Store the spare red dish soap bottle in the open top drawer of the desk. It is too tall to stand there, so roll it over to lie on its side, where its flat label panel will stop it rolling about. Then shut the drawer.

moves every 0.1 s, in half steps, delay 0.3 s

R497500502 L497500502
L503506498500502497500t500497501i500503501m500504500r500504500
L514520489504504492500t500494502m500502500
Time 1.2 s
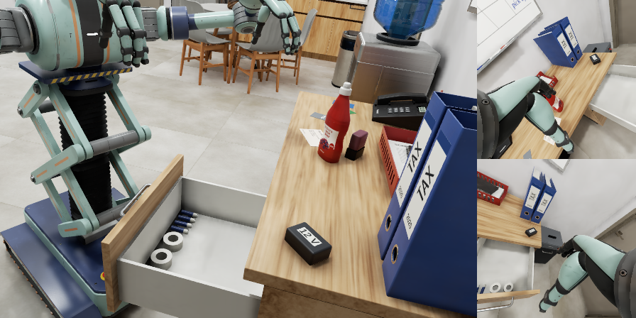C528 R453538409501600500575499434096t515488623i521606624m504606625r487607622e363529407 L528546497500600501425500566096t515512623i521394624m504394625r487393622e509541585

R498498501 L522530483510506484500t500482504i500510503m500505501
L522536480517510476500t500499500i500501500m500501500
L521538478519514469500
L522538480519514469500
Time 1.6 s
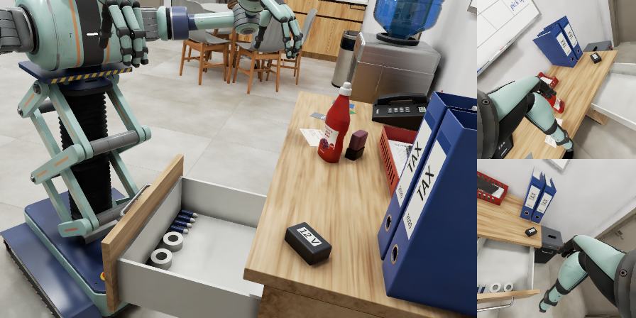C528 R453538409500600500575500434096t515488623i521606624m504606625r487607622e363529407 L530549496504600503426501567096t515508624i521397625m504396625r488397622e509542584

L522538480519514469500i500496499
L522538480519514469500
L522540480521514468500
L522540480521514468500
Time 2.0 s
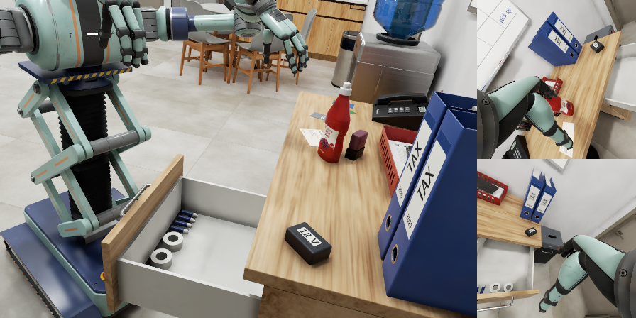C528 R453538409500600500575500434096t515488623i521606624m504606625r487607622e363529407 L536557491525595515433506574093t515508624i521402626m504397625r488397622e510544580

L522540480519514469500
L523538481518514468500e502514473
L523540481518514468500
L523540481519514469500
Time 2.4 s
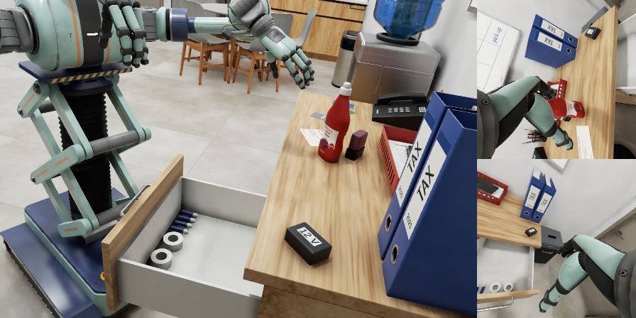C528 R453538409500600500575500434096t515488623i521606624m504606625r487607622e363529407 L543566487549584525443508582096t515508624i521398625m504397625r488397622e510546576

L523542481520514471500
L523540481519514469500
L522542483519514469500
L522542483521514468500
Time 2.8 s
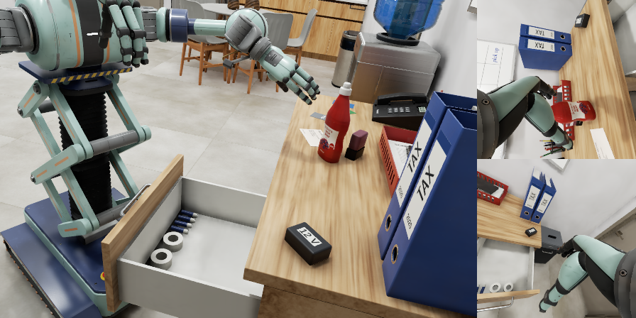C528 R453538409500600500575500434096t515488623i521606624m504606625r487607622e363529407 L549574483569566530454507588096t515508624i521398625m504397625r488397622e511549573

L525542483519514469500
L527542483516512472500
L522534485512508480500e497520471
L515522490507504489500e497510471
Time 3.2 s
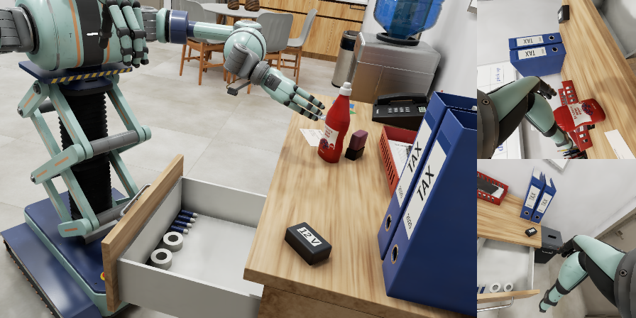C528 R453538409500600500575500434096t515488623i521606624m504606625r487607622e363529407 L555582479585544531465503593096t515508624i521398625m504397625r488397622e511554570

L507508497
L500502500
L498498501
hold
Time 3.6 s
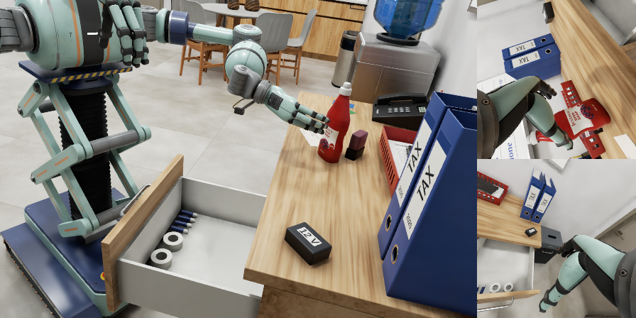C528 R453538409500600500575500434096t515488623i521606624m504606625r487607622e363529407 L560588476591531529470500595096t515508624i521398625m504397625r488397622e510557567

hold
hold
hold
L495496504
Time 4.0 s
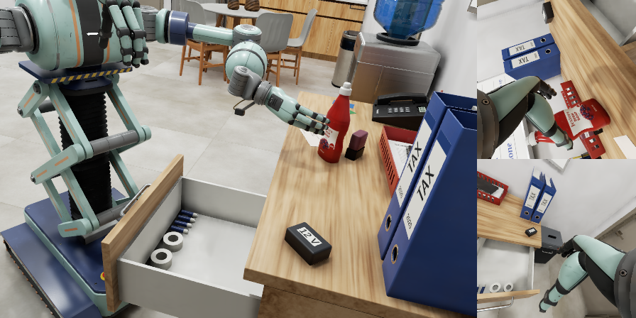C528 R453538409500600500575500434096t515488623i521606624m504606625r487607622e363529407 L560589475591531529470500595096t515508624i521398625m504397625r488397622e510557567

hold
hold
hold
L511504507500502500500
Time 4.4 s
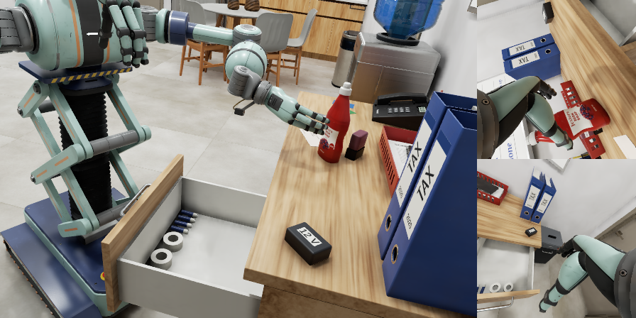C528 R453538409500600500575500434096t515488623i521606624m504606625r487607622e363529407 L560589476591531529470500595096t515508624i521398625m504397625r488397622e510557567

L523512512500506500500
L538522518500510500500
L550528521500510500500
L553528522500508500500
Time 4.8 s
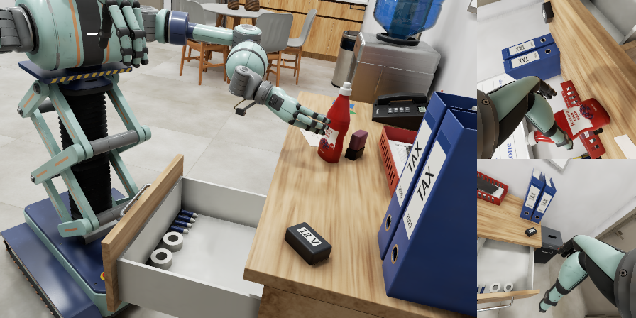C528 R453538409500600500575500434096t515488623i521606624m504606625r487607622e363529407 L562589476591531528471500596096t515508624i521398625m504397625r488397622e510557568

L551522518500506500500t500497501m500502500r500502500
L542516515t500493500i500503500m500505500r500505500
L532510511500502500500t500494500m500505500r500505500
L521506507t500496500i500504500m500505500r500505500
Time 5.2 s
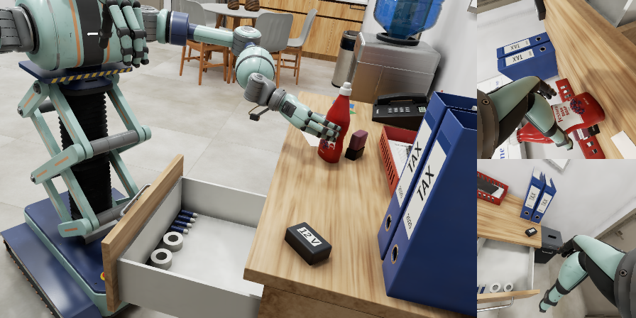C528 R453538409500600500575500434096t515488623i521606624m504606625r487607622e363529407 L572595480593531522477500597096t515508624i521398625m504397625r488397622e511560573

L512504506t500496500i500504500m500505500r500505500
Lt500495500i500504500m500505500r500505500
Lt500495500i500504500m500505500r500505500
Lt500495500i500504500m500505500r500505500
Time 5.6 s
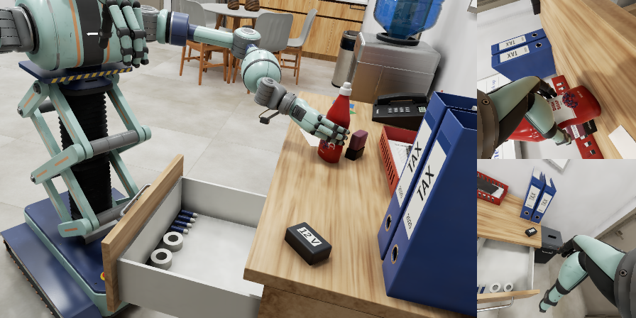C528 R453538409500600500575500434096t515488623i521606624m504606625r487607622e363529407 L579598482593531521478499598084t515502624i521402626m504403625r488403622e511561575

L498498501t500495500i500504500m500505500r500501500
Lt500495500i500504500m500505500
Lt500496500i500504500m500505500r500499500
Lt500496500i500504500m499500500
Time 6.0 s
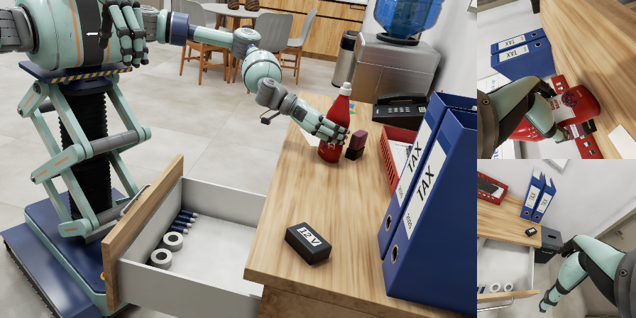C528 R453538409500600500575500434096t515488623i521606624m504606625r487607622e363529407 L579598482593531521478499598072t515496624i521408626m504410625r488408621e511561575

Lt500501500i500504500m500499500
Li500504500
Lt500494500i500501500m500503500r500501500
Lt500483499i500507500m500506499r500502500
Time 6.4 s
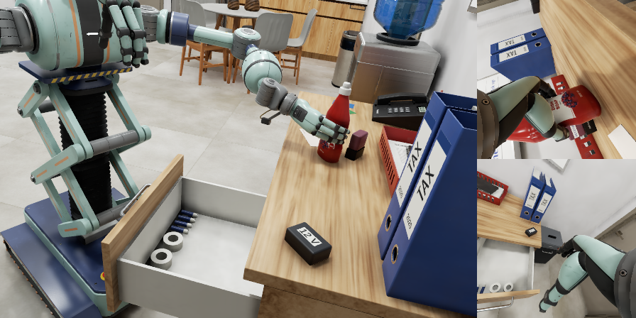C528 R453538409500600500575500434096t515488623i521606624m504606625r487607622e363529407 L580598482593531521478499598066t515493624i521412626m504412625r488408621e511561575

Lt501474497i500512499m500508499r500504500
L496494501t501474496i500514499m500508499r500504500
L496478501t501473496i500516499m500510499r500504500e501490482
L493460498m500511499r500504500
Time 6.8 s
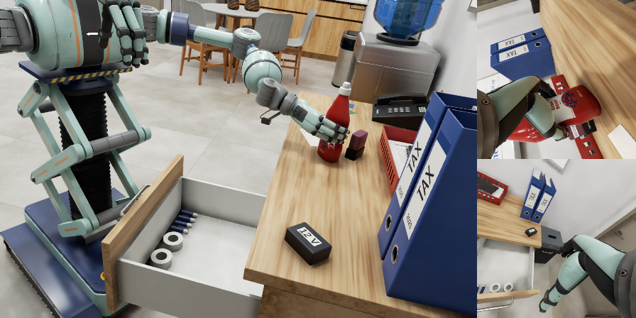C528 R453538409500600500575500434096t515488623i521606624m504606625r487607622e363529407 L580598482593531521478499598063t516491624i521413626m504412625r488409621e511561575

L481442489t498474496i500517499r500504500
L461440477497498502500r500504500
L440458461493494513500
L428482448488492523500
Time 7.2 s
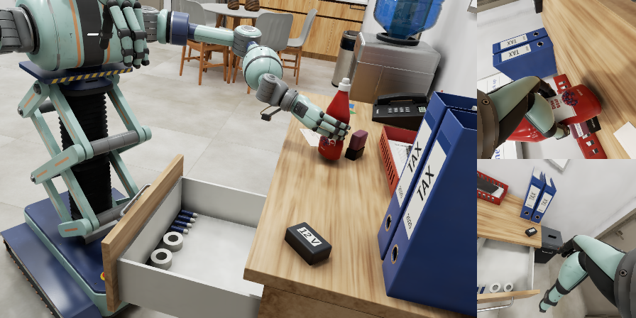C528 R454538409500600500575500434096t515488623i521606624m504606625r487607622e363529407 L579594481593531521478499598061t518490624i521414625m504413625r488410621e511559575

L425496445483490529500e496496431
L428498448481490531500
L429496449481490531500t496474496r500504500
L427498451481488533500
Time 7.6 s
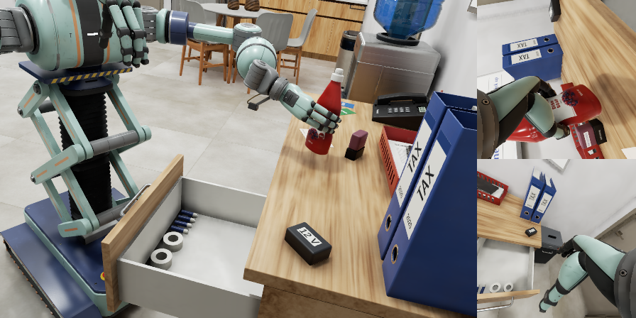C528 R453538409500600500575500434096t515488623i521606624m504606625r487607622e363529407 L569588474589540522475502597061t518490624i521414625m504413625r488411621e511556569

L429498449481488533500
L429498449482490532500e486504437
L430498451482490532500
L430496451479490532500
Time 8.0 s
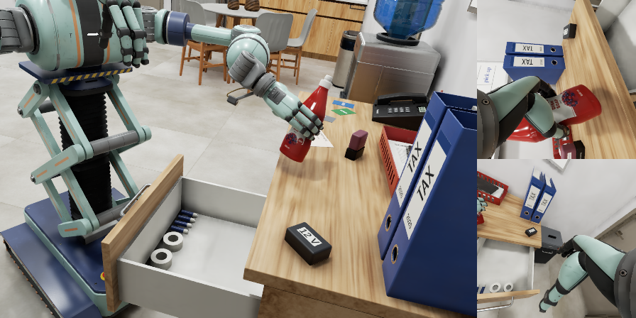C528 R453538409500600500575500434096t515488623i521606624m504606625r487607622e363529407 L551589461572566521464509593062t517490624i521414626m504413625r488411621e509556558

L430498451481488533500
L430500451482488532500
L430500451482490532500
L430502451481490531500e477514449
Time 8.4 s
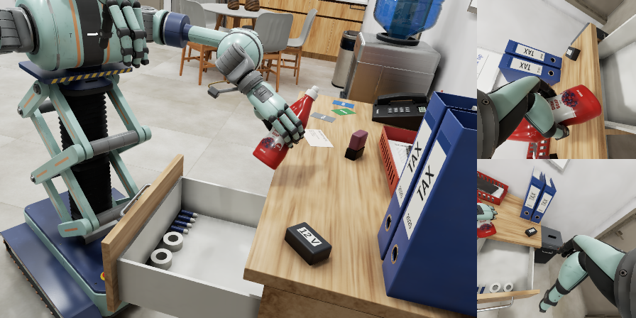C528 R453538409500600500575500434096t515488623i521606624m504606625r487607622e363529407 L536591449553583516455512588062t516490624i521414626m504413625r488410621e507556548

L431506453479490532500e477520452
L433512454479490532500e477524455
L437524456482490532500
L439536459482488532500
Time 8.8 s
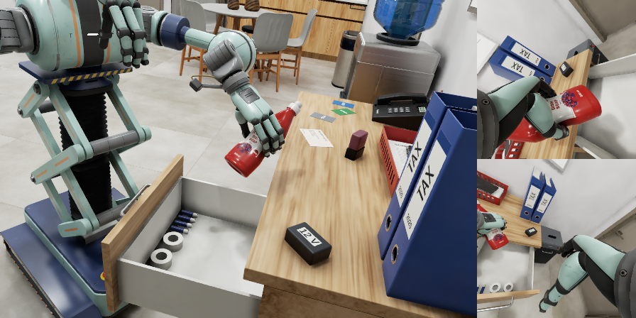C528 R454538409500600500575500434096t515488623i521606624m504606625r487607622e363529407 L523593439533594509446511583062t515490624i521415626m504413625r488410621e503559539

L447550466482488532500
L456558471479490532500
L465568479479490532500
L474576487481490531500
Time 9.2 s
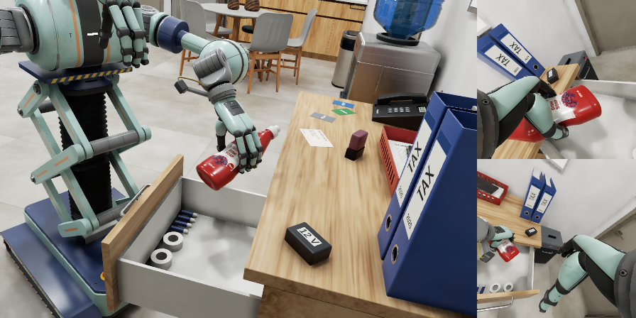C528 R453538409500600500575500434096t515488623i521606624m504606625r487607622e363529407 L509599429509600497437508577062t515490624i521415626m504413625r488410621e499565532

L484576493486492524500e483556501
L490566498490494516500e486542501
L494544499495496509500
L497524502t501473496i499515499
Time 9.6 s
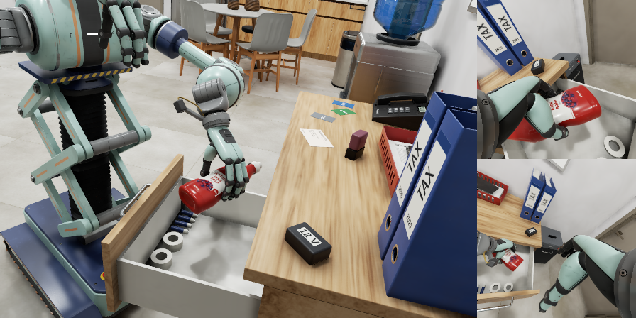C528 R453538409500600500575500434096t515488623i521606624m504606625r487607622e363529407 L500617422484597481429502570062t514490624i521415626m504413625r487410621e496578532

L497506502
hold
hold
hold
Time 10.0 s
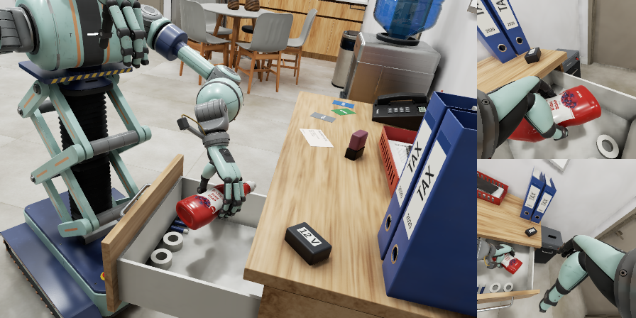C528 R453538409500600500575500434096t515488623i521606624m504606625r487607622e363529407 L499626422478595478427499569062t514490624i520415626m504413625r487410621e495585534

Lt503473496
hold
L497492502
hold
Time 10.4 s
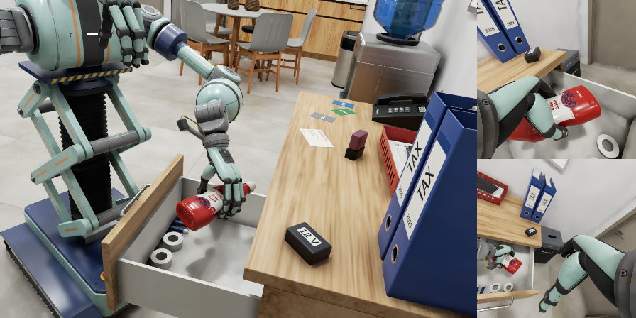C528 R453538409500600500575500434096t515488623i521606624m504606625r487607622e363529407 L499626422479595478427500569062t514490624i520415625m504413625r487410621e495585534

hold
hold
L500512503
L504534502499500498500
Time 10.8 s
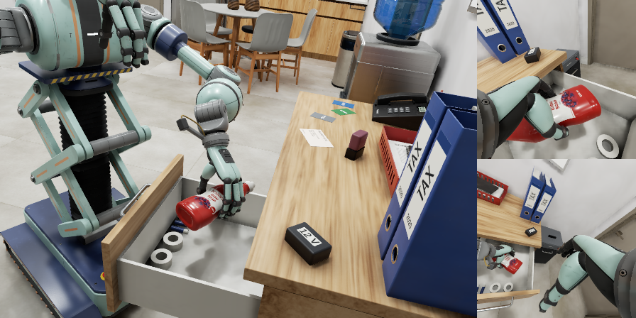C528 R453538409500600500575500434096t515488623i521606624m504606625r487607622e363529407 L499626422479595478427500569062t515490624i520415625m504413625r487410621e495585534

L510564502
L513584500497498500500
L514596502e470538485
L513596500498498497500e467534478
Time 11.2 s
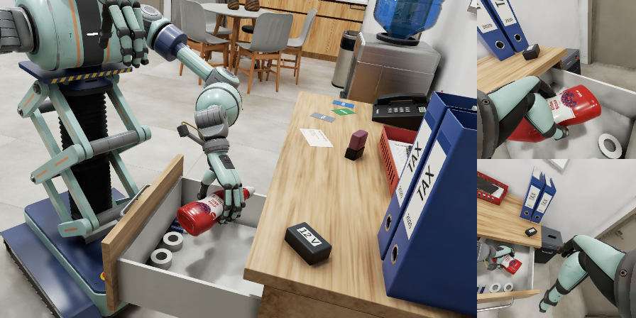C528 R453538409500600500575500434096t515488623i521606624m504606625r487607622e363529407 L500632421479595478427500569062t515490624i520415625m504413625r487410621e494587534

L511584501e466528473
L507568502
L504546502
L500532503500500500500
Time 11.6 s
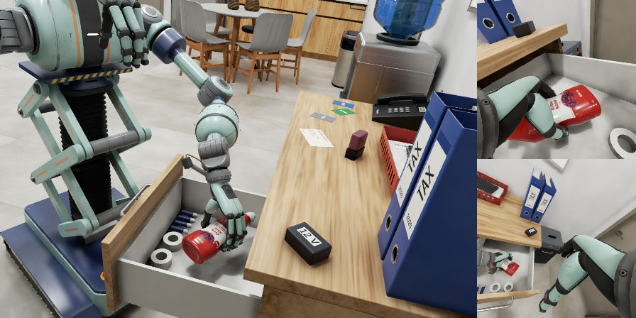C528 R454538409500600500575500434096t515488623i521606624m504606625r487607622e363529407 L504653421480595476426502568062t515490624i520415625m504413625r487410621e489595533

L497516502
L497508505
L497500505
hold
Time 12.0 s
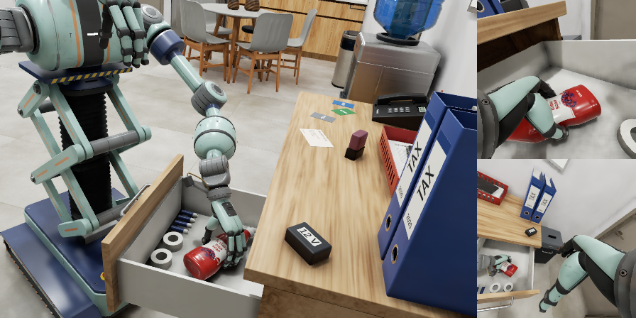C528 R454538409500600500575500434096t515488623i521606624m504606625r487607622e363529407 L505664420480595476427502568062t515490624i520415625m504413625r487410621e485599531

hold
L495500504t500479497i500511499m500507499r501503500
Lt500493500i500504500m500502500r500501500
Lt500501500i500499500m500499500r500499500
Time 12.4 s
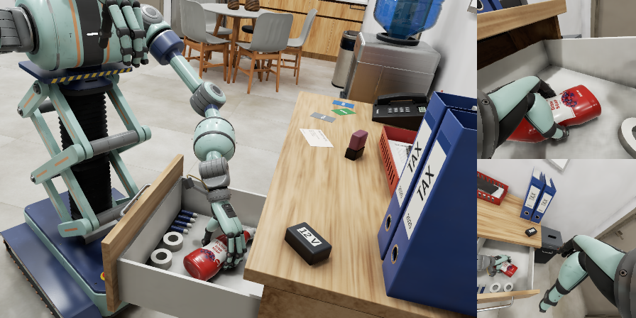C528 R453538409500600500575500434096t515488623i521606624m504606625r487607622e363529407 L505665420480595476427502568062t516490624i520415625m504413625r487410621e484600530

hold
Li500499500m500499500r500499500
Lt500499500i500499500m500499500r500498500
L498494504t500502500i500497500m500497500r500496500
L498488504t500508500i500493500m500493500r500493500
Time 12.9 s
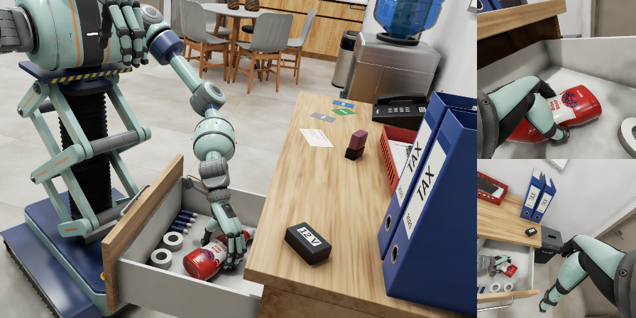C528 R453538409500600500575500434096t515488623i521606624m504606625r487607622e363529407 L505665420480595476427502568065t516493624i520414625m504412625r487410621e484600530

L497476502t499512500i501490500m500491500r500491500
L493460503t499512500i501490500m500490500r500492500
L485434507t500506500r500495500
L478410510t500501500i500498500m500498500e523472507
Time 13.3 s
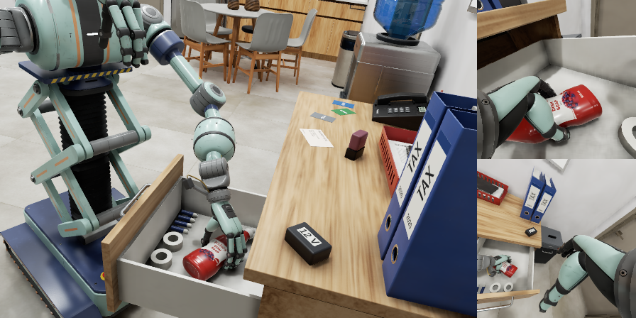C528 R453538409500600500575500434096t515488623i521606624m504606625r487607622e363529407 L505664421480595476426502568072t516496624i520410626m504409625r487406621e484600530

L463398512r500501500e526466507
L451398516502500499500t500499500r500502500
L443398518506500498500r500502500
L441400519509500495500
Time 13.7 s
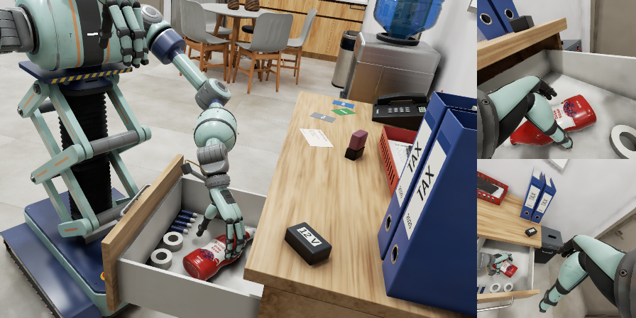C528 R453538409500600500575500434096t515488623i521606624m504606625r487607622e363529407 L503652421480595476426502568092t515507625i521400625m504400626r487398621e489596533

L434406520511502494500
L422416521511502494500e500464474
L409430527511502494500e495466468
L400448529511500494500e488476466
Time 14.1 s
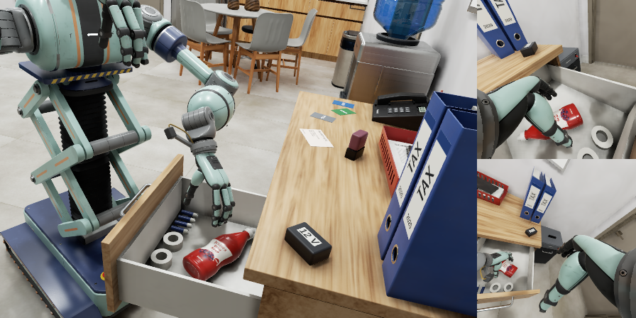C528 R453538409500600500575500434096t515488623i521606624m504606625r487607622e363529407 L492630424483596478426502567090t515506625i521400626m504400626r487400621e494589535

L393466532511500494500e480490462
L390480532511502494500e472498458
L387492532511502494500e468502457
L385498533509500495500e463502453
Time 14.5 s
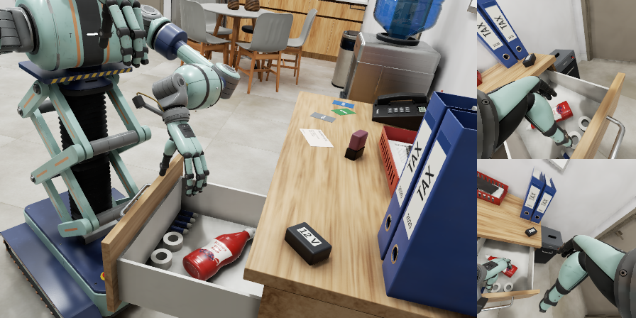C528 R453538409500600500575500434096t515488623i521606624m504606625r487607622e363529407 L477617429486598484427501568090t515506625i521400626m504400626r487400621e494582530

L387502534511500494500e458502451
L390502532511502494500e462478449
L400518529511502494500e468458451
L419538524508500494500e473458460
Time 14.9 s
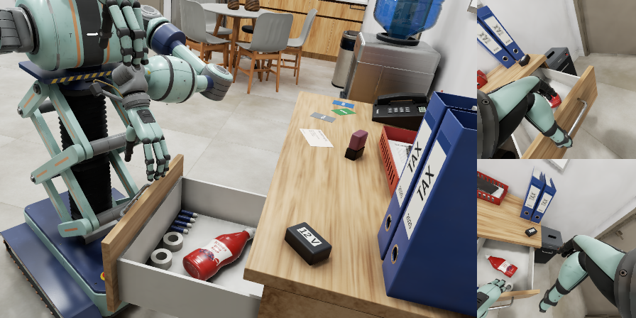C528 R453538409500600500575500434096t515488623i521606624m504606625r487607622e363529407 L451613437491599492427499568090t515506625i521400626m504400626r487400621e487582521

L451568516509500495500e477492478
L481588508507500497500e484536500
L500590503e493556513
L507574499e496558521
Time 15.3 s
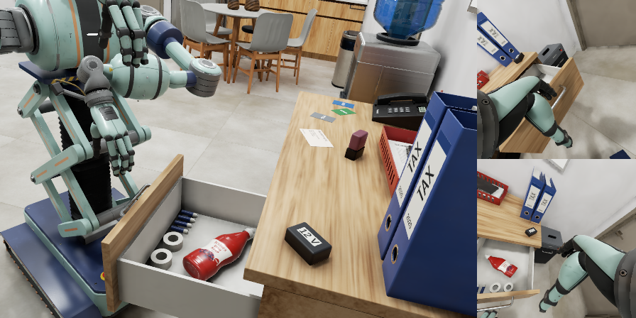C528 R453538409500600500575500434096t515488623i521606624m504606625r487607622e363529407 L431617443496600498427498568090t515506625i521400626m504400626r487400621e479575510

L507550499e498548520
L503528500e498536517
L501512502e500520510
Le502508506
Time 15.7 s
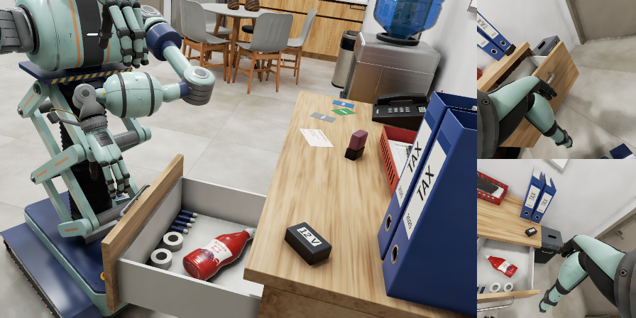C528 R453538409500600500575500434096t515488623i521606624m504606625r487607622e363529407 L429635443498600502427497568090t515506625i521400626m504400626r487400621e476584511

hold
L498498501502500499500
hold
L498498501
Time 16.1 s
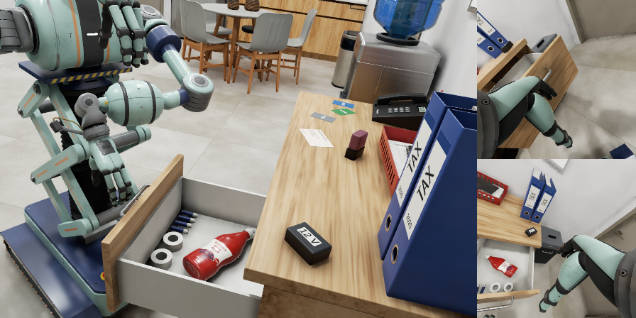C528 R453538409500600500575500434096t515488623i521606624m504606625r487607622e363529407 L430639443497600502427497568090t515506625i521400626m504400626r487400621e476589513

hold
hold
hold
L500500500
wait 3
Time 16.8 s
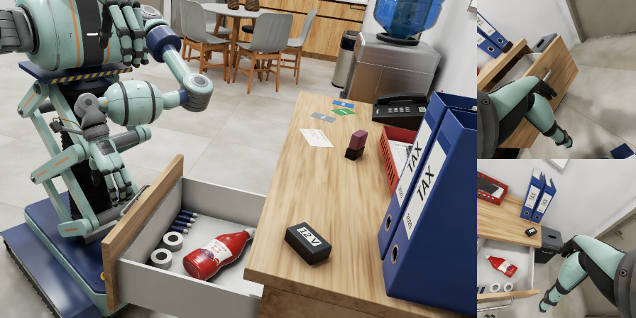C528 R453538409500600500575500434096t515488623i521606624m504606625r487607622e363529407 L430639443498600503427497568090t515506625i521400626m504400626r487400621e475588512

L512496498
L526492494
L544494491
L557498488499500498500
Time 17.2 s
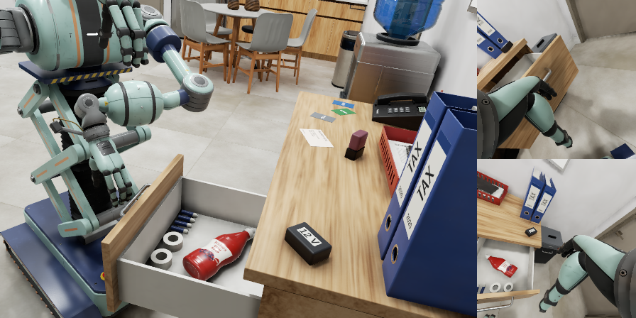C528 R453538409500600500575500434096t515488623i521606624m504606625r487607622e363529407 L430639443498600503427497568090t515506625i521400626m504400626r487400621e475588512

L583504482499500496500
L607506476498500494500r498492499e541482532
R501500502 L617506473498500494500r497490498e539478530
L618504475499498493500r497489498
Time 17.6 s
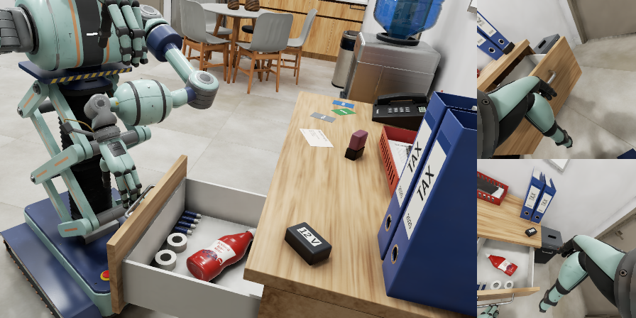C528 R453538409501600500575500434096t515488623i521606624m504606625r487607622e363529407 L440638441499600502428498569090t515506625i521400626m504401626r489407623e479587515

L615504474498500491500r497489498
L615502474498500491500r497489497
L618502475497500493500r498488497e517488515
L618502475497500493500e513486510
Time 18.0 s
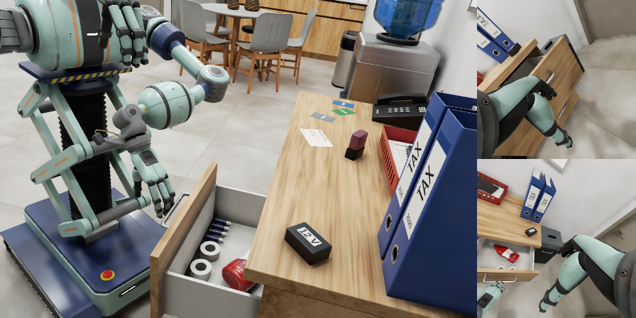C528 R453538409500600500575500434096t515488623i521606624m504606625r487607622e363529407 L463640435504600501428502569090t515506625i521400626m504401626r488405623e487583521

L618500475498500491500r498488497e505490503
L614500476498500491500e500496500
L601498478497500493500r499488497e495498491
L583498482e493498488
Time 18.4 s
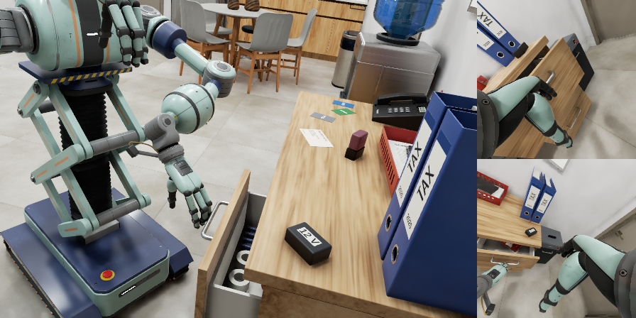C528 R453538409500600500575500434096t515488623i521606624m504606625r487607622e363529407 L486641430510600500428507569090t515506625i521400626m504401626r487402622e491580525

L561496487498500497500
L542496492r499492497
L531494493
L527494496r499496498
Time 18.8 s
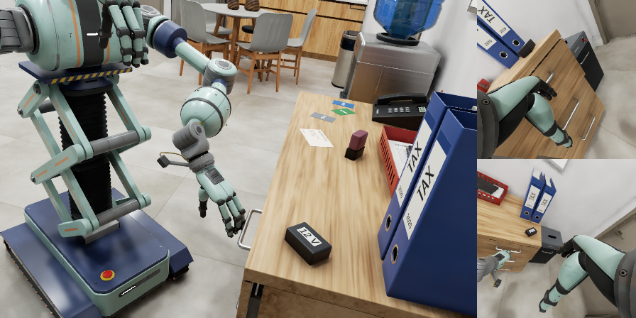C528 R453538409500600500575500434096t515488623i521606624m504606625r487607622e363529407 L504641426513599499428510569090t515506625i521400626m504401626r487399622e492578525

L532498498
L534500498
L531502501r497483496
Lm500495499r496479496
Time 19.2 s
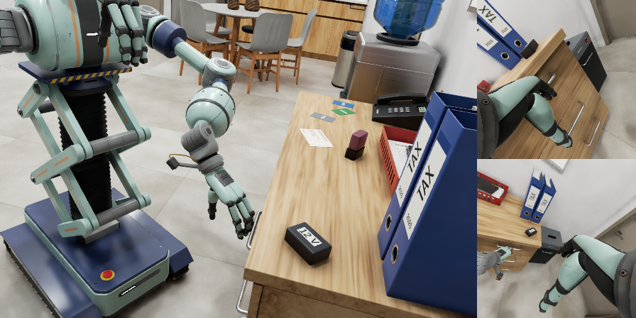C528 R453538409501600500575499434096t515488623i521606624m504606625r487607622e363529407 L510641424514599497429512569090t515506625i521400626m504401626r489406622e492578525

Lm499493499r495476495
Lm499491499r494474494
L524504504m499490499r493472493
L512502506m499489498r493470492
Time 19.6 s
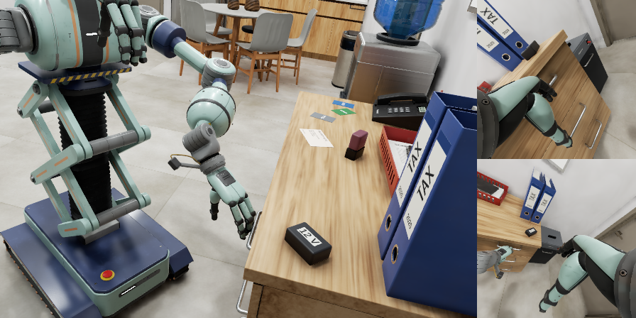C528 R453537409501600500575499434096t515488623i521606624m504606625r487607622e363529407 L511640423515599496429513569087t515506625i521400626m505407626r490412623e492578524

L498498510m499489498r492468491
L473492514m499492498r492470491
L448486518m500498500r493475491
L425484522m500504501r495486494e496498495
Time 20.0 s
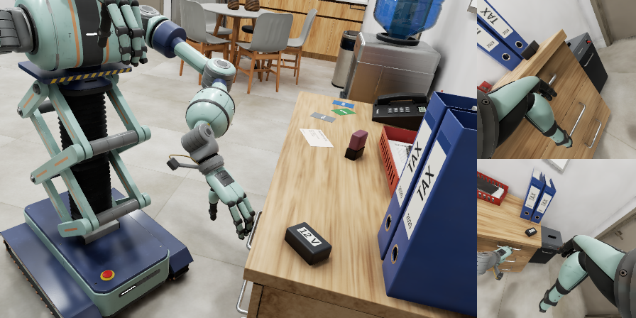C528 R453538409501600500575500434096t515488623i521606624m504606625r487607622e363529407 L510641423515599497429513569090t515506624i521400626m504400625r488405622e492578525

L411482523m501505501r501505502
L417484521m501505501r505514506
L430490518r505516506
L450492514m500501500r504514504
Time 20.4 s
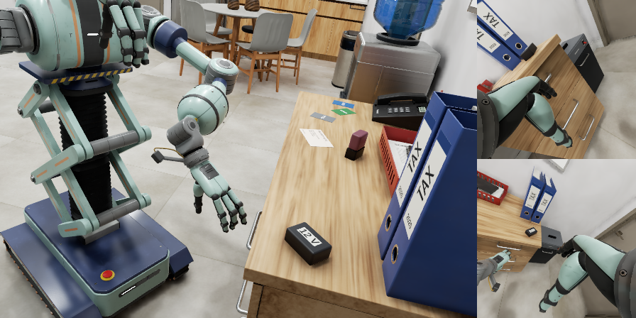C528 R453538409500600500575500434096t515488623i521606624m504606625r487607622e363529407 L498638427514599497429512569092t515506625i521400626m503397625r481378614e493578526

L468494511r502509502
L482496507r501505501
hold
L498498501
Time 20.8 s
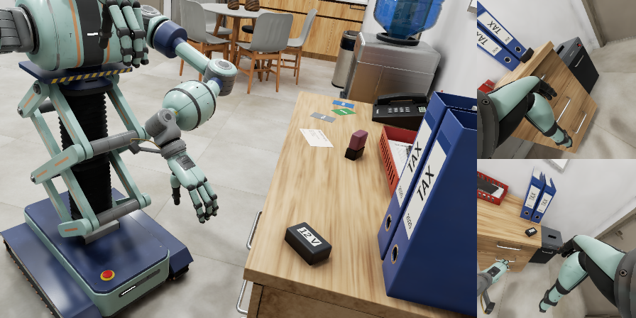C528 R453538409500600500575500434096t515488623i521606624m504606625r487607622e363529407 L485636430514599498429512569090t515505625i521400626m504401625r487397621e492578525

hold
hold
hold
hold
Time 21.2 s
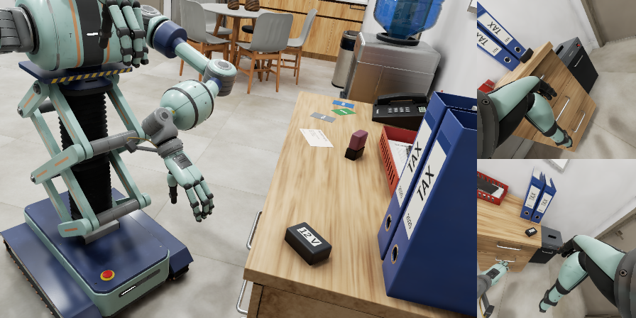C528 R453538409500600500575500434096t515488623i521606624m504606625r487607622e363529407 L484636430514599498429512569090t515506625i521400626m504401625r488400621e492579525

hold
hold
hold
hold
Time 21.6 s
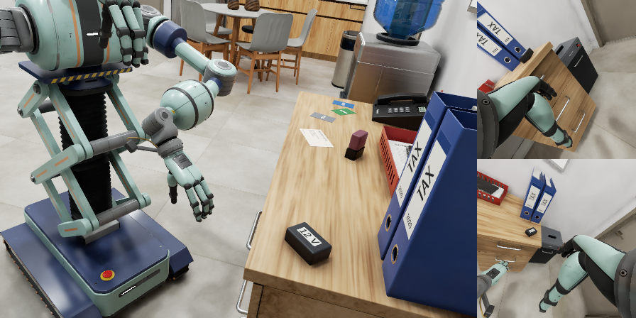C528 R453538409500600500575500434096t515488623i521606624m504606625r487607622e363529407 L484636430514599498429512569090t515506625i521400626m504401625r488400621e492579525

hold
hold
hold
hold
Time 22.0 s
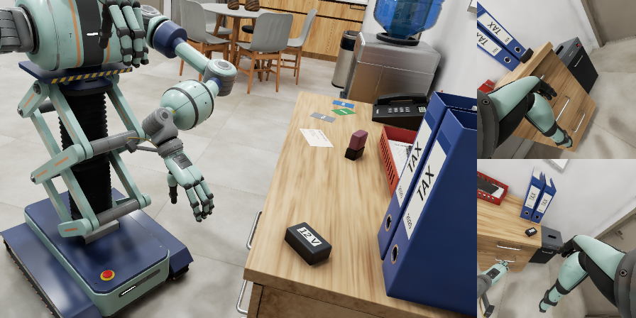C528 R453538409500600500575500434096t515488623i521606624m504606625r487607622e363529407 L484636430514599498429512569090t515506625i521400626m504401625r488400621e492579525

done
